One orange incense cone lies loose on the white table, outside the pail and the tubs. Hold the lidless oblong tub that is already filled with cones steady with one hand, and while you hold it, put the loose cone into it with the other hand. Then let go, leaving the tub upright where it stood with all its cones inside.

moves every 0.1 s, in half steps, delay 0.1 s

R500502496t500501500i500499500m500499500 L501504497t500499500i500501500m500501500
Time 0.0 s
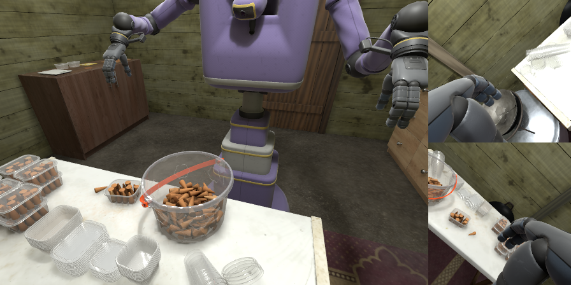C529 R412541454500600501468501405083t517489604i526592607m507592607e422498547 L598543358500600500531500595083t517511604i526408607m507408607e629531440

R500502488500498500500t500511501i500488500m500488500 L487502501498502501500t500489501i500512500m500512500
R499500479500494500500 L462498508495504503500
R497496466500492500500t500515501i500489500m500489500 L434494516492506505500t500485501i500511500m500511500
R496494457500488500500t500513500i500489500m500489500 L413490523489508509500t500487500i500511500m500511500
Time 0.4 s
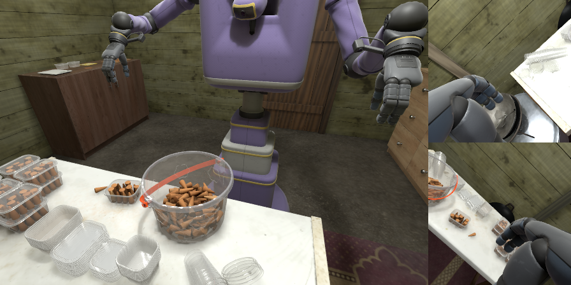C529 R412541452499600501471501404067t517499605i526582607m507582607e421497546 L593542360499600497533503594067t517501605i526418607m507418607e627532440

R495492451499486498500t500513500i500488500m500488500 L401490528489508509500t500487500i500512500m500512500
R495492448499486498500t500511500i500488500m500488500 L395488530488510510500t500487500i500512500m500512500
R495492448500486500500t500505500i500495500m500495500e487492473 L397488529487510509500t500490500i500512500m500512500
R495492448500486500500t500503500i500495500m500495500e490498473 L399488528487510509500t500495499i500503499m500501499
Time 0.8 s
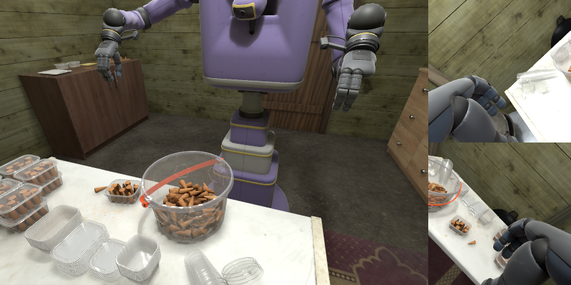C529 R410538443500600501480501402040t517513606i526568607m507568607e415492538 L571539366492599488539514591039t517486606i526432607m507432607e619536443

R495492451499488498500t500498500i500499500m500499500e492498477 L399488528488510510500t501483497i500511497m500506499e478510514
R491490453500488500500t501509499i500491498m500495499e493498478 L399490528488510510500t500501500i500503500m500502500e487506509
R492488455500488500500t500500499i500498500m500499500e495500477 L401490528488508510500t501488497i500513497m500507499e488502503
R492490455500488500500t501513498i500490498m500494499 L398490530488510510500t500503501i500500501m500499501e490498495
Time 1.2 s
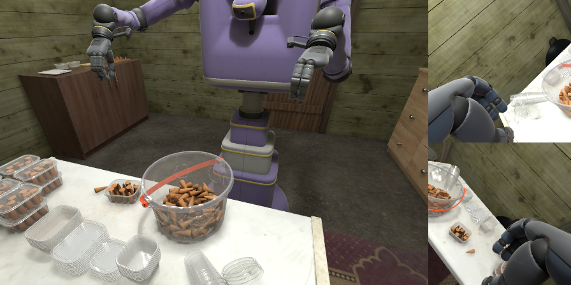C529 R409536434500600501490501400032t517517605i526564606m507564606e413493529 L549535372485597479544526586023t517477605i526439606m507439606e611537444

R492492455500488500500t499498500i500501500m500501500 L400490529487510509500t500504501m500499501e486496490
R492490455500486500500 L400490526487510509500e485492481
R492490455500486500500 L399490528488510510500e485486469
R492490455500488500500 L400490526488510510500e482480461
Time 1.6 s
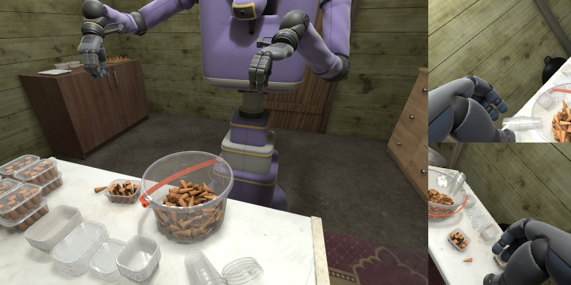C529 R408533425500600501501501400030t517518605i526563606m507563606e414498519 L527532378477593471548537580025t517480605i526439607m507439607e607536440

R492490455498488501500 L401490528488510510500e476478459
R492490455498488501500 L401492528488510510500e466478465
R492492455500488500500 L401490528487510509500e448486486
R492490455500486500500 L399488528487510509500e435494506
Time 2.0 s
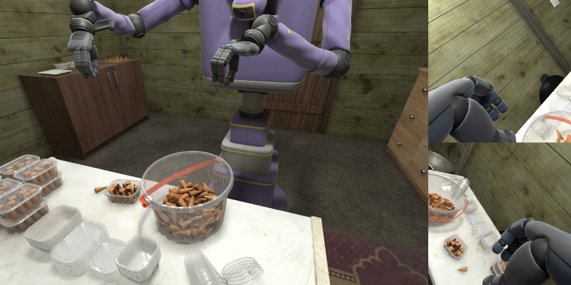C529 R407530416500600500510500400033t517516605i526564606m507564606e415500508 L504529384468588464550548572026t517481606i526439607m507439607e600530431

R492490455500486500500 L399488528488510510500e428496518
R492490455500488500500 L400488526488510510500e430490514
R494490454500488500500 L400490526488508510500e436476494
R494490454500488500500 L400490526487508509500e440460477
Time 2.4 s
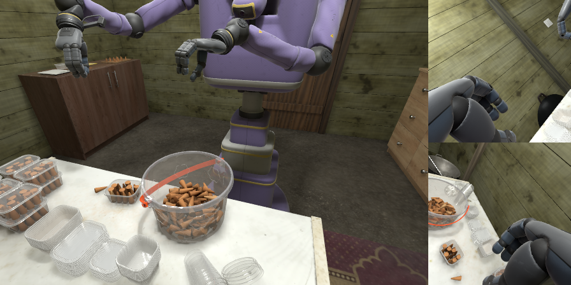C529 R405528407500600500520500402033t517516605i526564606m507564606e416500497 L482525390460581458551558563026t517481606i526439607m507439607e585528431

R494492454500486500500 L400490526487510509500e438450474
R492490455500486500500 L400490526487510509500e432442480
R493492459501488502500 L410492523489508509500e435444487
R493492464498490501500 L424492518491508508500e442448495
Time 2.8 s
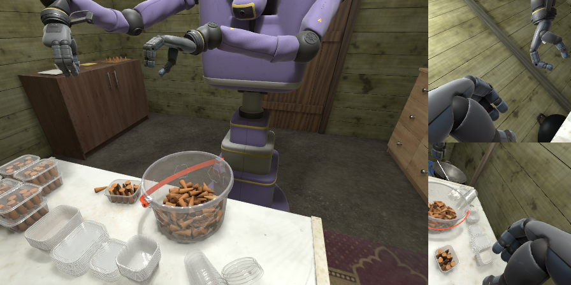C529 R404525399500600500530500405033t516516605i526564606m507564606e419497485 L460522396452574453551567553026t517481606i526439607m507439607e570516426

R495496470498492501500 L442496514493506504500e454458499
R498496478 L459496507495504503500e467466500
R499500484500498500500 L476500504e481480500
hold
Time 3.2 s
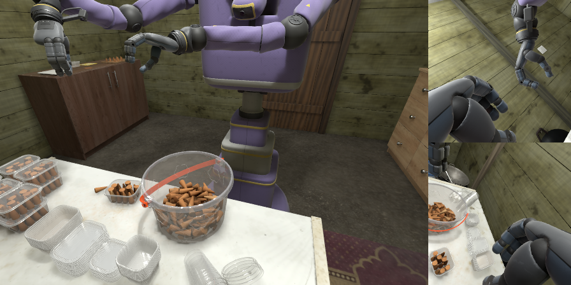C529 R404524394500600500534500406033t517516605i526564606m507564606e421494477 L448520399448570451551572547026t517481606i526439607m507439607e559506425

hold
hold
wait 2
L500504496
R497504492 L500506493
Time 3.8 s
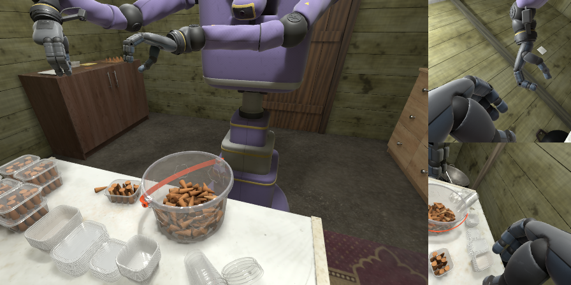C529 R404524393500600499535500406033t517516605i526564606m507564606e421494477 L448520400448570451551572548026t517481606i526439607m507439607e558505425

R497506492
L498504494
hold
R498502494
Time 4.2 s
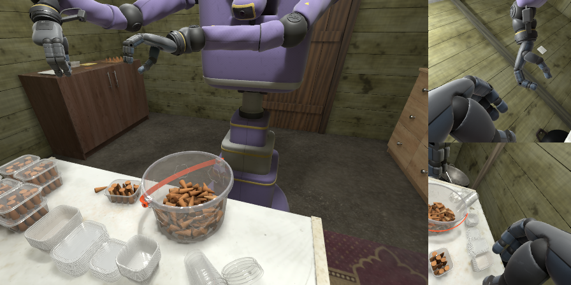C529 R403524393500600499535500406033t517516605i526564606m507564606e422494476 L448521399448570451551572548026t517481606i526439607m507439607e558505425

hold
R498506494 L501506497
R498514494e494518516 L501514497e503504491
R498522494e494528516 L500524496e502506484
R498530494e492538517 L498530494e501520487
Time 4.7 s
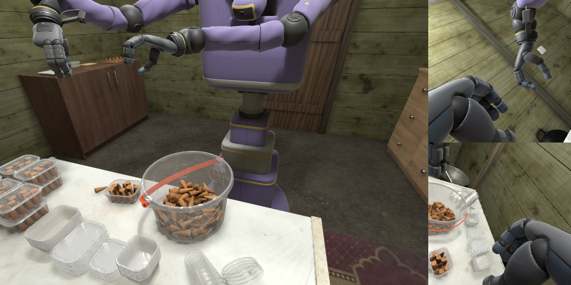C529 R403526393500600500535500406033t517516605i526564606m507564606e422494476 L448522399448570451551572548026t517481606i526439607m507439607e558505424

R498534494e490544518 L500536496e502534492
R500544496e490552518 L501544497e502544492
R500550496503500501500e490554518 L500548496e503550493
R500556496e490558518 L498554497e502554496
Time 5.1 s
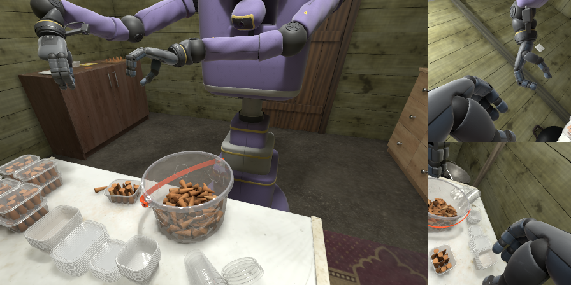C529 R403534393500600500535500406033t517516605i526564606m507564606e422503476 L448530399448570451551572548026t517481606i526439607m507439607e558511422

R498554494e490558518 L501554497e501554494
R498546494e489554519 L499546498e502550492
R500544496e489554519 L500546496e502550492
R498546497e489554519 L501548497e502550492
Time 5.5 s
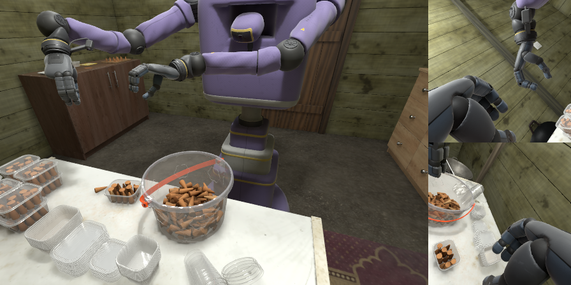C529 R403544393500600500535501406033t517516605i526564606m507564606e421514476 L448541399448570451551572548026t517481606i526439607m507439607e558522421

R498546497e489552519 L501546497e502548492
R500544496e488552518 L500544496e501548490
R501544494e488552518 L500544496e501550490
R500544496e486552516 L501544497e501550490
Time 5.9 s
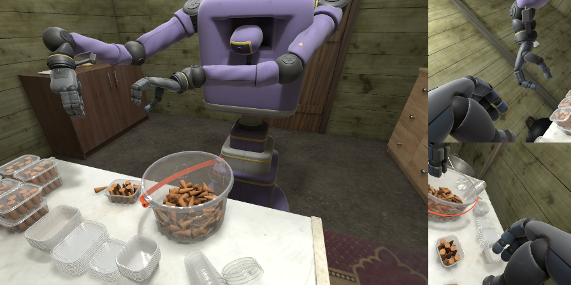C529 R403554393500600501535501406033t517516605i526564606m507564606e420525476 L448550399448570451551572547026t517481606i526439607m507439607e558532419

R500546496e489552517 L499546498e501550490
R500544496e488550515 L499546498e499550491
R500546496e489550517 L501548497502500499500e500552493
R498546497e489550517 L501546497e501550490
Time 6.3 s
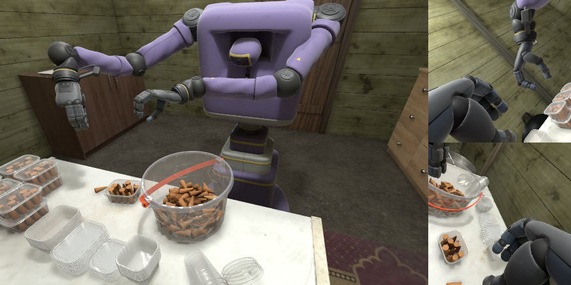C529 R403563393500600500535501406033t517516605i526564606m507564606e418535476 L447559399448570451551572548026t517481606i526439607m507439607e557542417

R500544496e488548515 L501544497e501550490
R500542496e488548515 L501542497e500550488
R500544496e488548515 L500544496e498550489
R501544497e486548516 L499544498e498550489
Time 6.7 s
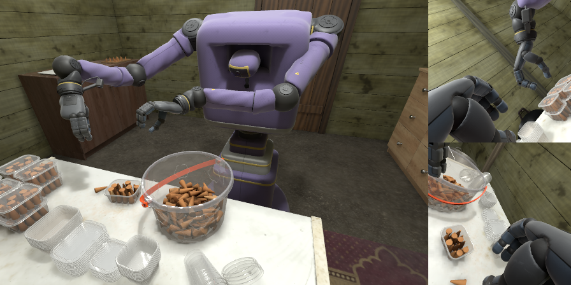C529 R403572393500600501535501406033t516516605i526564606m507564606e417546477 L448568399448570452551571548026t517481606i526439607m507439607e557553415

R499546498e488548515 L499544498e498552489
R501546497e488550515 L501546497e498552489
R500544496e487548513 L501544497e498552489
R500544496e487546513 L501546497e498552489
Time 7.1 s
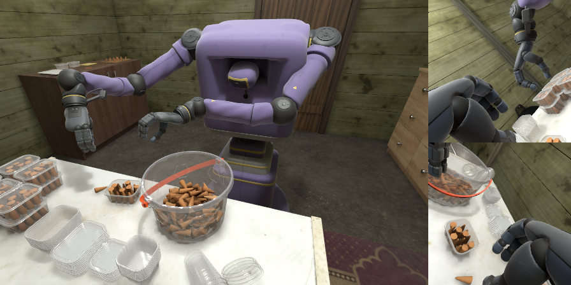C529 R403581393500600501535501406033t517516605i526564606m507564606e415556477 L448578399448570451551571548026t517481606i526439607m507439607e557564412

R501546497e488546515 L499546498e498552489
R501544497e488546515 L499544498e496552491
R500544496e487546513 L500544500e496552491
R498542497e487544513 L502542499e498552489
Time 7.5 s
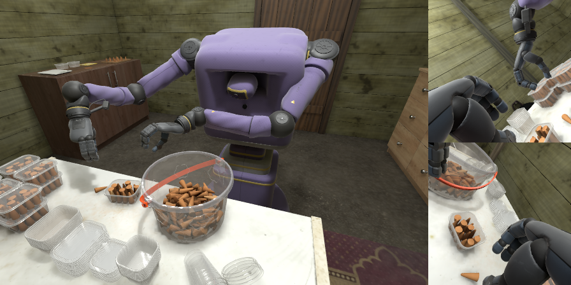C529 R403590393500600501535501406033t516516605i526564606m507564606e413566478 L447587399448570452551571548026t517481606i526439607m507439607e556575410

R499544498e488544515 L501544497e498552489
R501544497e488544515 L499542498e496550491
R501540497e487542513 L499542498e495550489
R501538497e485540514 L502540499e495552489
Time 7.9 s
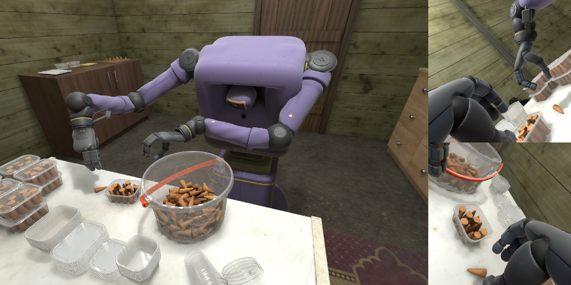C529 R403599393500600501535501406033t517516605i526564606m507564606e411576478 L447596399448570451551571548026t517481606i526439607m507439607e555585408

R501532497e485538514 L502534499e494550487
R501524497e487530513 L501524497e495538489
R500518500500500500500e492518513 L500518500498502501500e496524493
Re495506515 Le497512499
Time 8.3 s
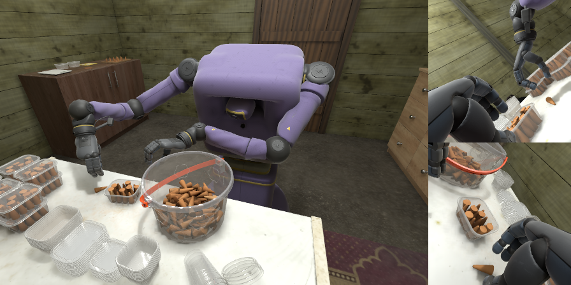C529 R403605393500600500535500406033t516516605i526564606m507564606e408584478 L447601399448570451551571548026t517481606i526439607m507439607e554596405

R501504497
R501504497500500500500
hold
hold
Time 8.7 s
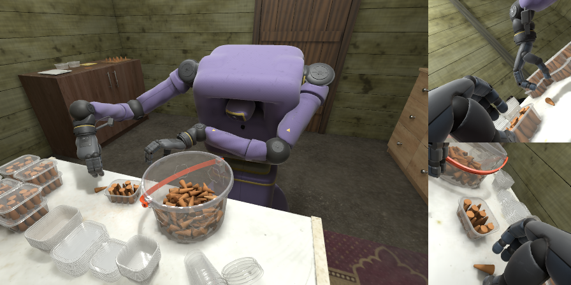C529 R403605393500600500535500406033t517516605i526564606m507564606e408585479 L448602399447569451551572547026t517481606i526439607m507439607e554597404

R500504496 L501504497
R498504489 L498508489
R491504479 L494514476501498502500
R489506472 L488520463
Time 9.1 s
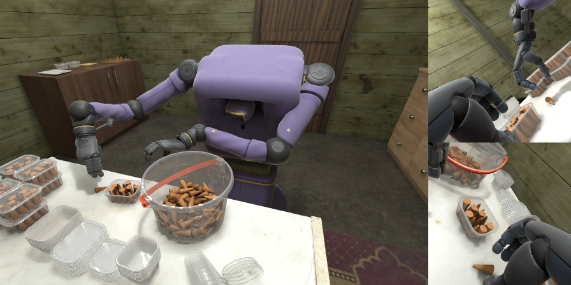C529 R403605392500600500535500406033t517516605i526564606m507564606e408585478 L447602398447570451551572547026t517481606i526439607m507439607e555597404

R485506467 L484524458e493486490
R486506471 L487520461e492478484
R489506476 L491516468e493480485
R495504484 L496512479e496488491
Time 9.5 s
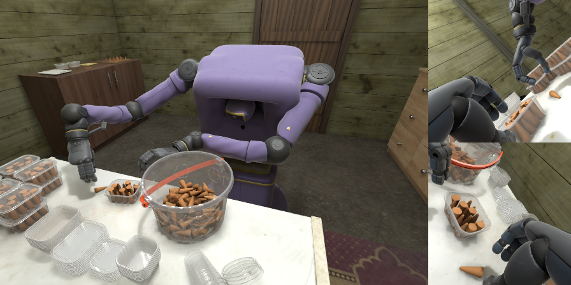C529 R400606386500600500535500406033t516516605i526564606m507564606e409585472 L444606390447569451550572548026t517481606i526439607m507439607e554594402

hold
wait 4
L500504500
hold
hold
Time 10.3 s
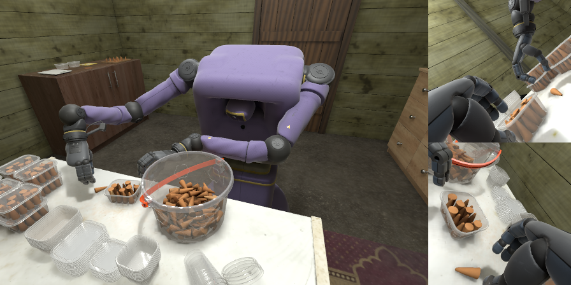C529 R400606385500600500535500406033t516516605i526564606m507564606e409585470 L444607388447569451550572548026t517481606i526439607m507439607e553593401

hold
R500520496 L497506495
R501536497 L492510491
R501552497 L487516484
R501554497500498500500 L486518483
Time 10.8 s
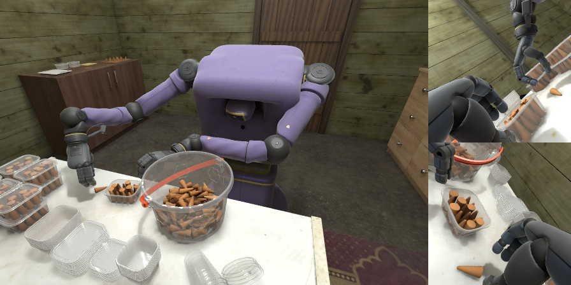C529 R400609385500600500535500406033t516516605i526564606m507564606e410586470 L443608388447569451551572547026t517481606i526439607m507439607e553593401

R502546496 L486516483
R501532497 L489514486500502500500
R501520497 L491510489
R501514497 L495508492
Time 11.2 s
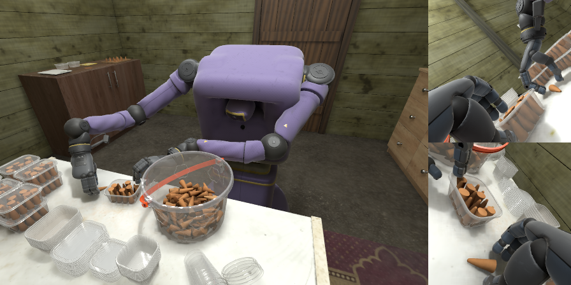C529 R400618385500600500536500407033t516516605i526564606m507564606e412589471 L440610385447569451551572547026t517481606i526439607m507439607e550592403

L497506495
hold
hold
hold
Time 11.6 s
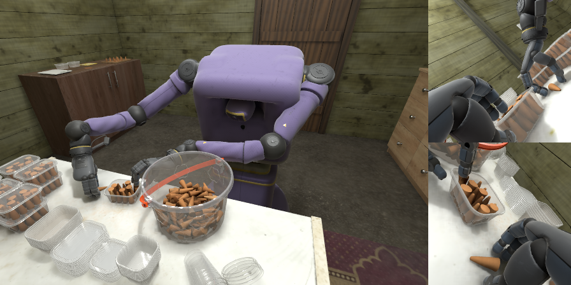C529 R400619385500600500536500407033t516516605i526564606m507564606e412590471 L440611384447569451551572547026t517481606i526439607m507439607e550592403

hold
Rt500505500i500495500m500495500 Lt500495500i500506500m500506500
Rt500512500i500489500m500489500
Ri500489500m500489500 Lt500495500i500506500m500506500
Rt500510500i500491500m500491500 Lt500496500i500506500m500506500
Rt500501500i500499500m500500499 Lt500497500i500506500m500503500
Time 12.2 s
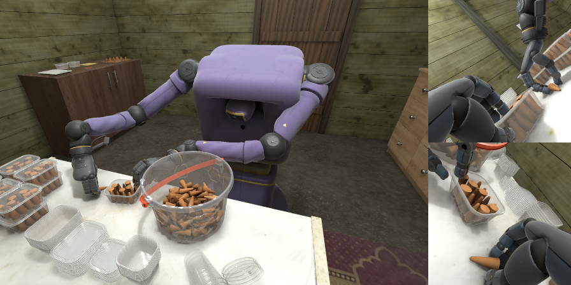C529 R400619385500600500536500407013t516526605i526554606m507554606e412590471 L440611384447569451551572547016t517476606i526445607m507445607e550592403

Rt501503499i500498499m500500499 Lt500496500m500500499
Rt501507498i500496498m500499499 Lt500496500
Lt499496500
R501504497t501507498i500494498m500497499 Lt500499499i500503499m500502499
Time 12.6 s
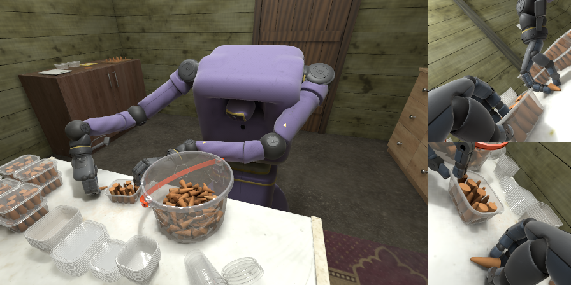C529 R400619385500600500536500407009t516528605i526553606m507553606e412589471 L440611384447569451551572547009t517472606i526447607m507447607e550592403

Ri500494498 Lt500496498i500505498m500503499
Lt501493497i500508497m500505498
Lt500496499i500505498m500503499
Rt502507498 Lt500498499
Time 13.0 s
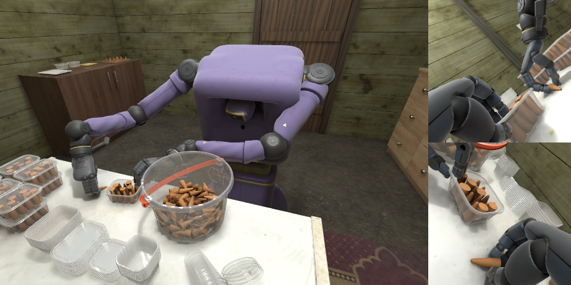C529 R400619385500600500536500407008t516529605i526552605m507552605e412590471 L440611384447569451551572547006t517470604i526449606m507449606e550592403

hold
hold
Lt500497500
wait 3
Lt500497499i500505498
Lt501496498i500506498m500503499
R499500498 Lt501495498
R499486498494496502500 Lt501494498i500507497m500504499
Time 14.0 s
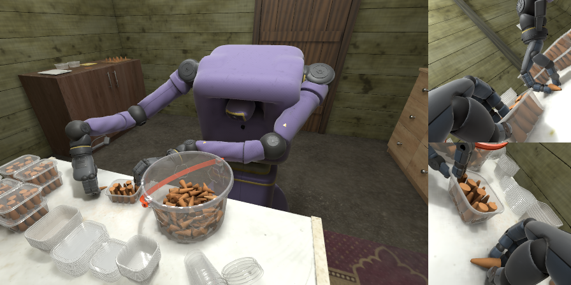C529 R400619385500600500536500407008t516529605i526552605m507552605e412590471 L440611384447569451551572547006t517470605i526449606m507449606e550592403

R501466497488490503500
R512446497483484504500
R521436496477480505500
R519454497476476506500
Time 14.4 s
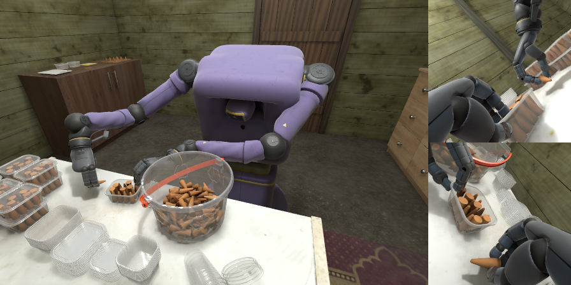C529 R401610385498599490544492410008t516529605i526552605m507552605e411588473 L440611384447569451551572547005t517470605i526449606m507449606e550592403

R514478496474476507500
R512492497476476506500
R515492497476476506500
R517490496474476507500
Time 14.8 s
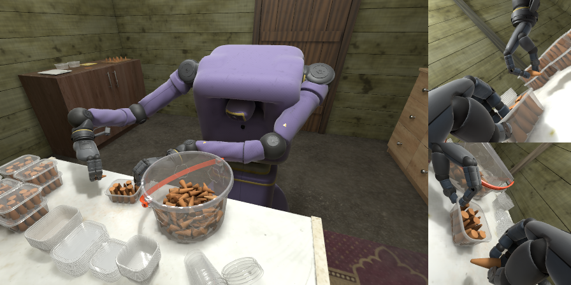C529 R405605384497596471560478423008t516529605i526552605m507552605e411589477 L440611384447569451551572547005t517470605i526449606m507449606e550592403

R518492495473474506500
R520492494474474505500
R520492494476476506500
R521492496474476507500
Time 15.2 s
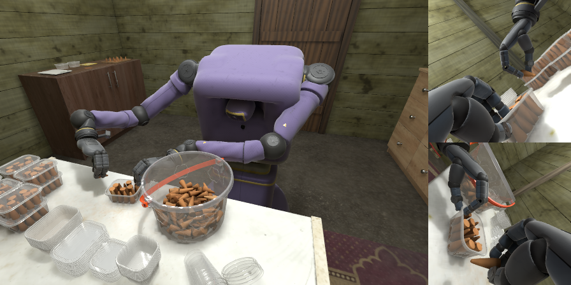C529 R409602383500588452574467441008t516529605i526552605m507552605e413593478 L440611384447569451551572547005t517470605i526449606m507449606e550592403

R521494496474476507500
R520492494474476507500
R522492493476476506500
R520492494476476506500
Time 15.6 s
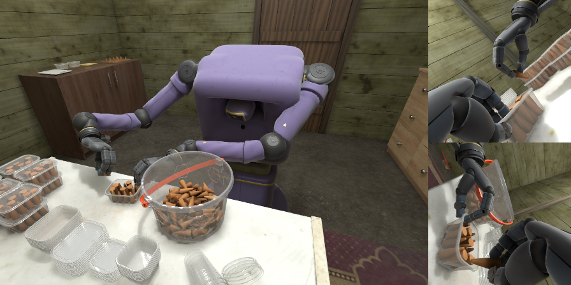C529 R414599382506577436584462462008t516529605i526552605m507552605e415596478 L440611384447569451551572547005t517470605i526449606m507449606e550592403

R520494494476476506500
R520494494474476507500
R517494494474476507500
R516496495476476506500t503507498m500497500
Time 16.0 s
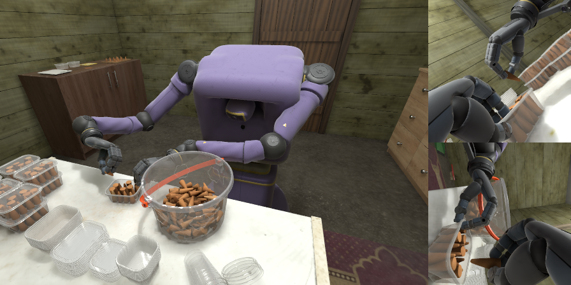C529 R418597381516563424591461486008t516529605i526552605m507552605e418599476 L440611384447569451551572547005t517470605i526449606m507449606e550592403

R513498494476476506500
R511502495474474507500
R511504495476476506500
R516510492477478505500
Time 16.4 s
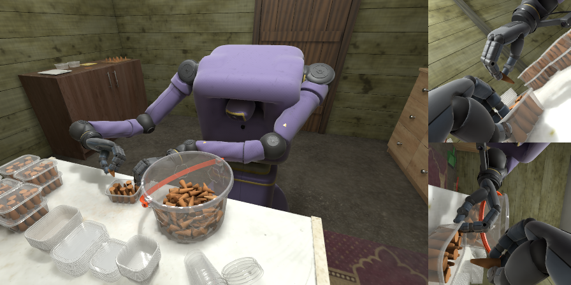C529 R421595381528549417593465510008t516528605i526552606m507552606e420600471 L440611384447569451551572547005t517470605i526449606m507449606e550592403

R519516492482482505500
R515522493486488504500
R505524497491490504500
R501518497
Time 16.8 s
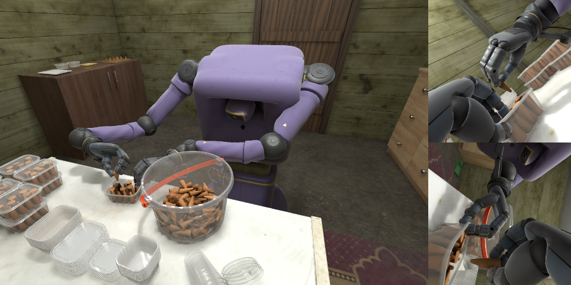C529 R425598380536539415592470525008t516528605i526552606m507552606e422601468 L440611384447569451551572547005t517470605i526449606m507449606e550592403

hold
R501502497500500500500
hold
R501504497
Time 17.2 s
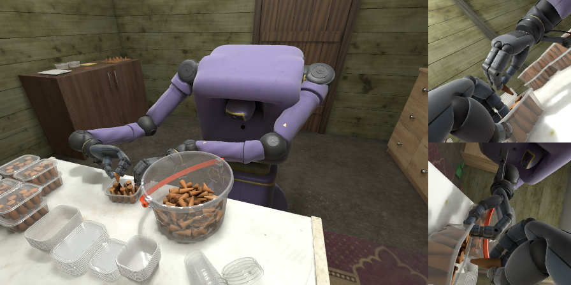C529 R425599380538538416591471528008t516528605i526552606m507552606e423601467 L440611384447569451551572547005t517470605i526449606m507449606e550592403

R502510499499500503500
R504518500
R503524501499500503500
R500526500
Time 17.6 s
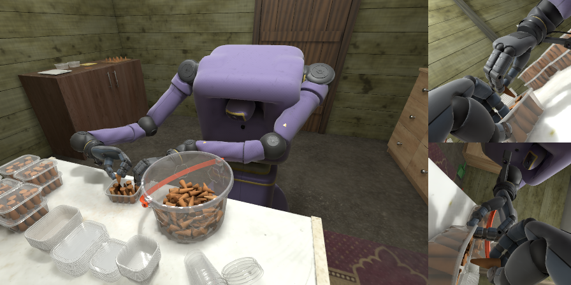C529 R425601380537538415592472528008t516528605i526552606m507552606e423601467 L440611384447569451551572547005t517470605i526449606m507449606e550592403

R498526501
R497526502
R497522502
R497518499
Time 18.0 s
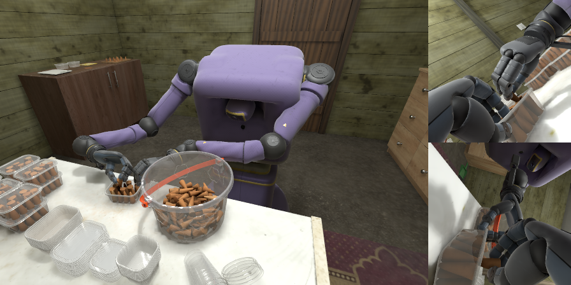C529 R425606381537538415592472528008t516528605i526552606m507552606e424603468 L440611384447569451551572547005t517470605i526449606m507449606e550592403

hold
hold
hold
hold
Rt503506499i500496499m500498500
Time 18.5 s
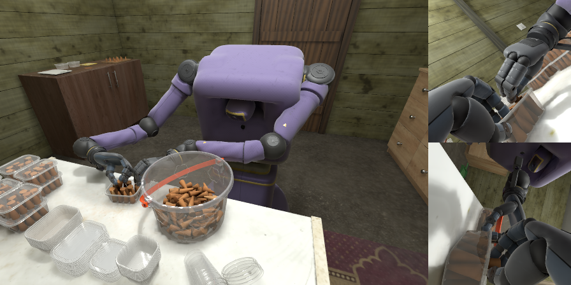C529 R425607382537538415592472528008t516528605i526552606m507552606e424603469 L440611384447569451551572547005t517470605i526449606m507449606e550592403

R501500497t501502500i500499500m500499500
R501498497t500499500i500501500m500501500
R499494498t500497500i500503500m500503500
R498486497t500495500i500505500m500505500
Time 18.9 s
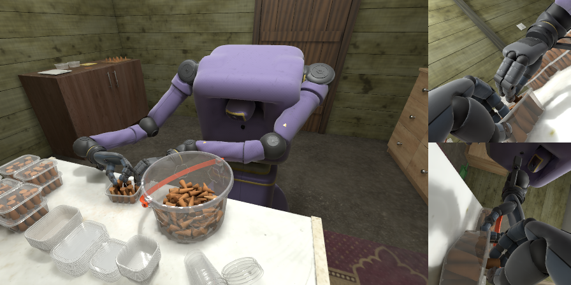C529 R425607382537538415592472528010t516527605i526553606m507553606e424603469 L440611384447569451551572547005t517470605i526449606m507449606e550592403

R499474498t500492500i500509500m500507500
R495456510t500494500i500506500m500506500 Lt501495499m500504498
R487444525i500504500
R478448540
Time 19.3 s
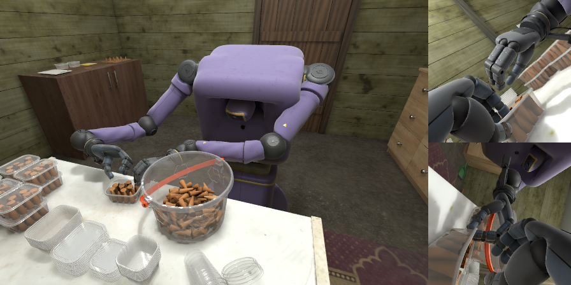C529 R424599383537538415592473528025t516520605i526560606m507560606e423602469 L440611384447569451551572547005t517470605i526449606m507449606e550592403

R474464552
R474474552t501500500e480490554
R479482542
R484488530
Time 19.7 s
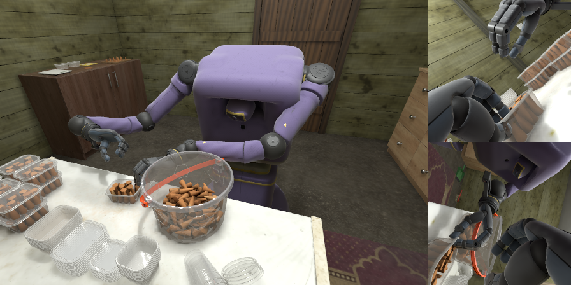C529 R418591394537538415592472528026t516519605i526561606m507561606e419599477 L440611384447569451551572547005t517470605i526449606m507449606e550592403

R489494519
R494496509
hold
hold
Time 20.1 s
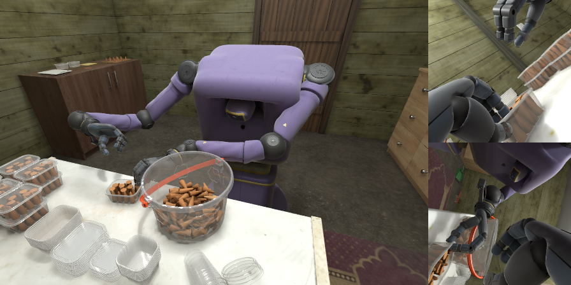C529 R416589398537538415592472528026t517520605i526561606m507561606e417598481 L440611384447569451551572547005t517470605i526449606m507449606e550592403

hold
Lt500497499i500503498m500502499
Lt501500500i500501500m500501500
Lt500502500i500498500m500498500
Lt500505500i500496500m500496500
Lt500511500i500489500m500489500
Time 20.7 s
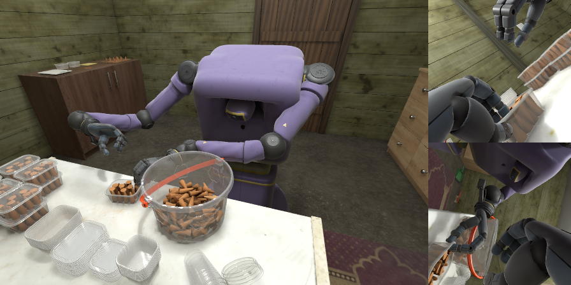C529 R416589398537538415592472528026t517520605i526561606m507561606e417598481 L440611384447569451551572547007t517471605i526448606m507448606e550592403

Lt500511501i500488500m500488500
Li500492500m500492500
Li500498500m500497500
hold
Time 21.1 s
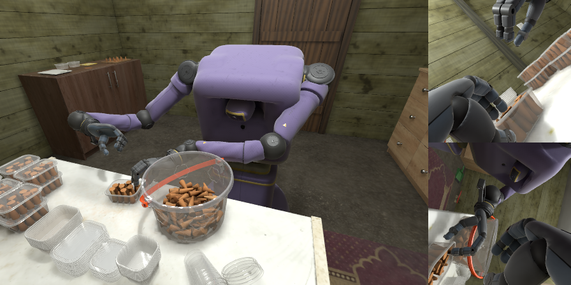C529 R416589398537538415592472528026t517520605i526561606m507561606e417598481 L440611384447569451551572547029t517481606i526437606m507437606e550592403

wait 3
L503498501
L512488507
L517476520
L521464536e510498489
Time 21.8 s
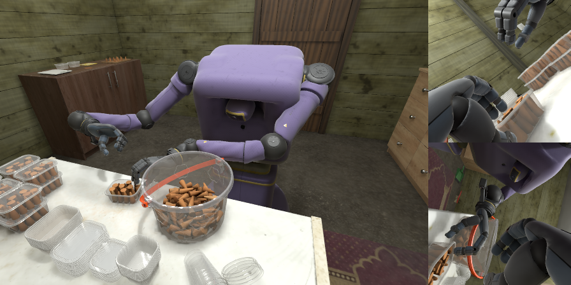C529 R416589398537538415592472528026t517520605i526561606m507561606e417598481 L440610385447569451551572547030t517483606i526437606m507437606e551592403

L519460547
L512466545
L507476536
L503484527
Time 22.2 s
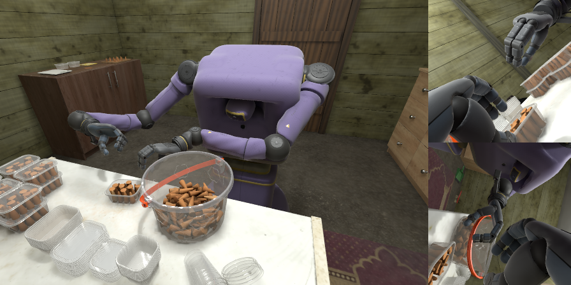C529 R416589398537538415592472528026t517520605i526561606m507561606e417598481 L444602394447569451551572547030t517483606i526437606m507437606e552592401

L500492514
L499498506
hold
hold
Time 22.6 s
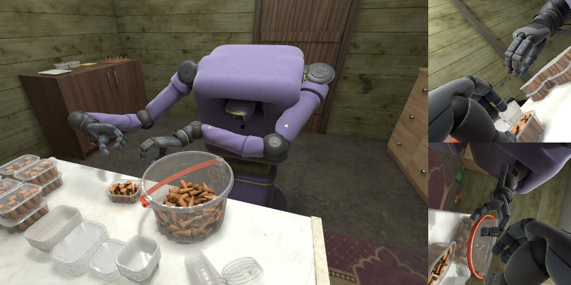C529 R416589398537538415592472528026t517520605i526561606m507561606e417598481 L444599398447569451551572547030t517483606i526437606m507437606e551592403

L501502497
hold
hold
L501502497
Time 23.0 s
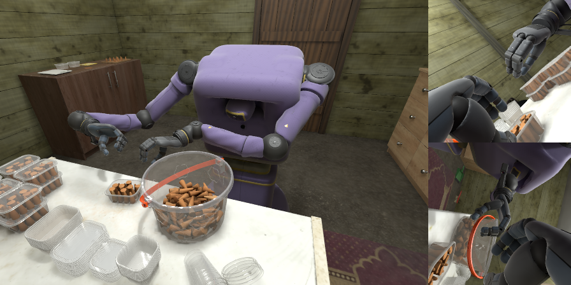C529 R416589398537538415592472528026t517520605i526561606m507561606e417598481 L444599398447569451551572547030t517483606i526437606m507437606e551592403

hold
L501502497
hold
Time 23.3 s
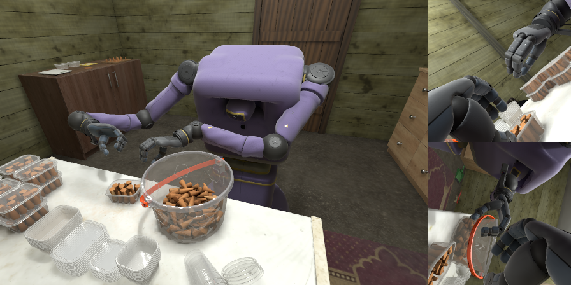C529 R416589398537538415592472528026t517520605i526561606m507561606e417598481 L444599398447569451551572547030t517483606i526437606m507437606e551592402

hold
hold
hold
hold
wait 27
done
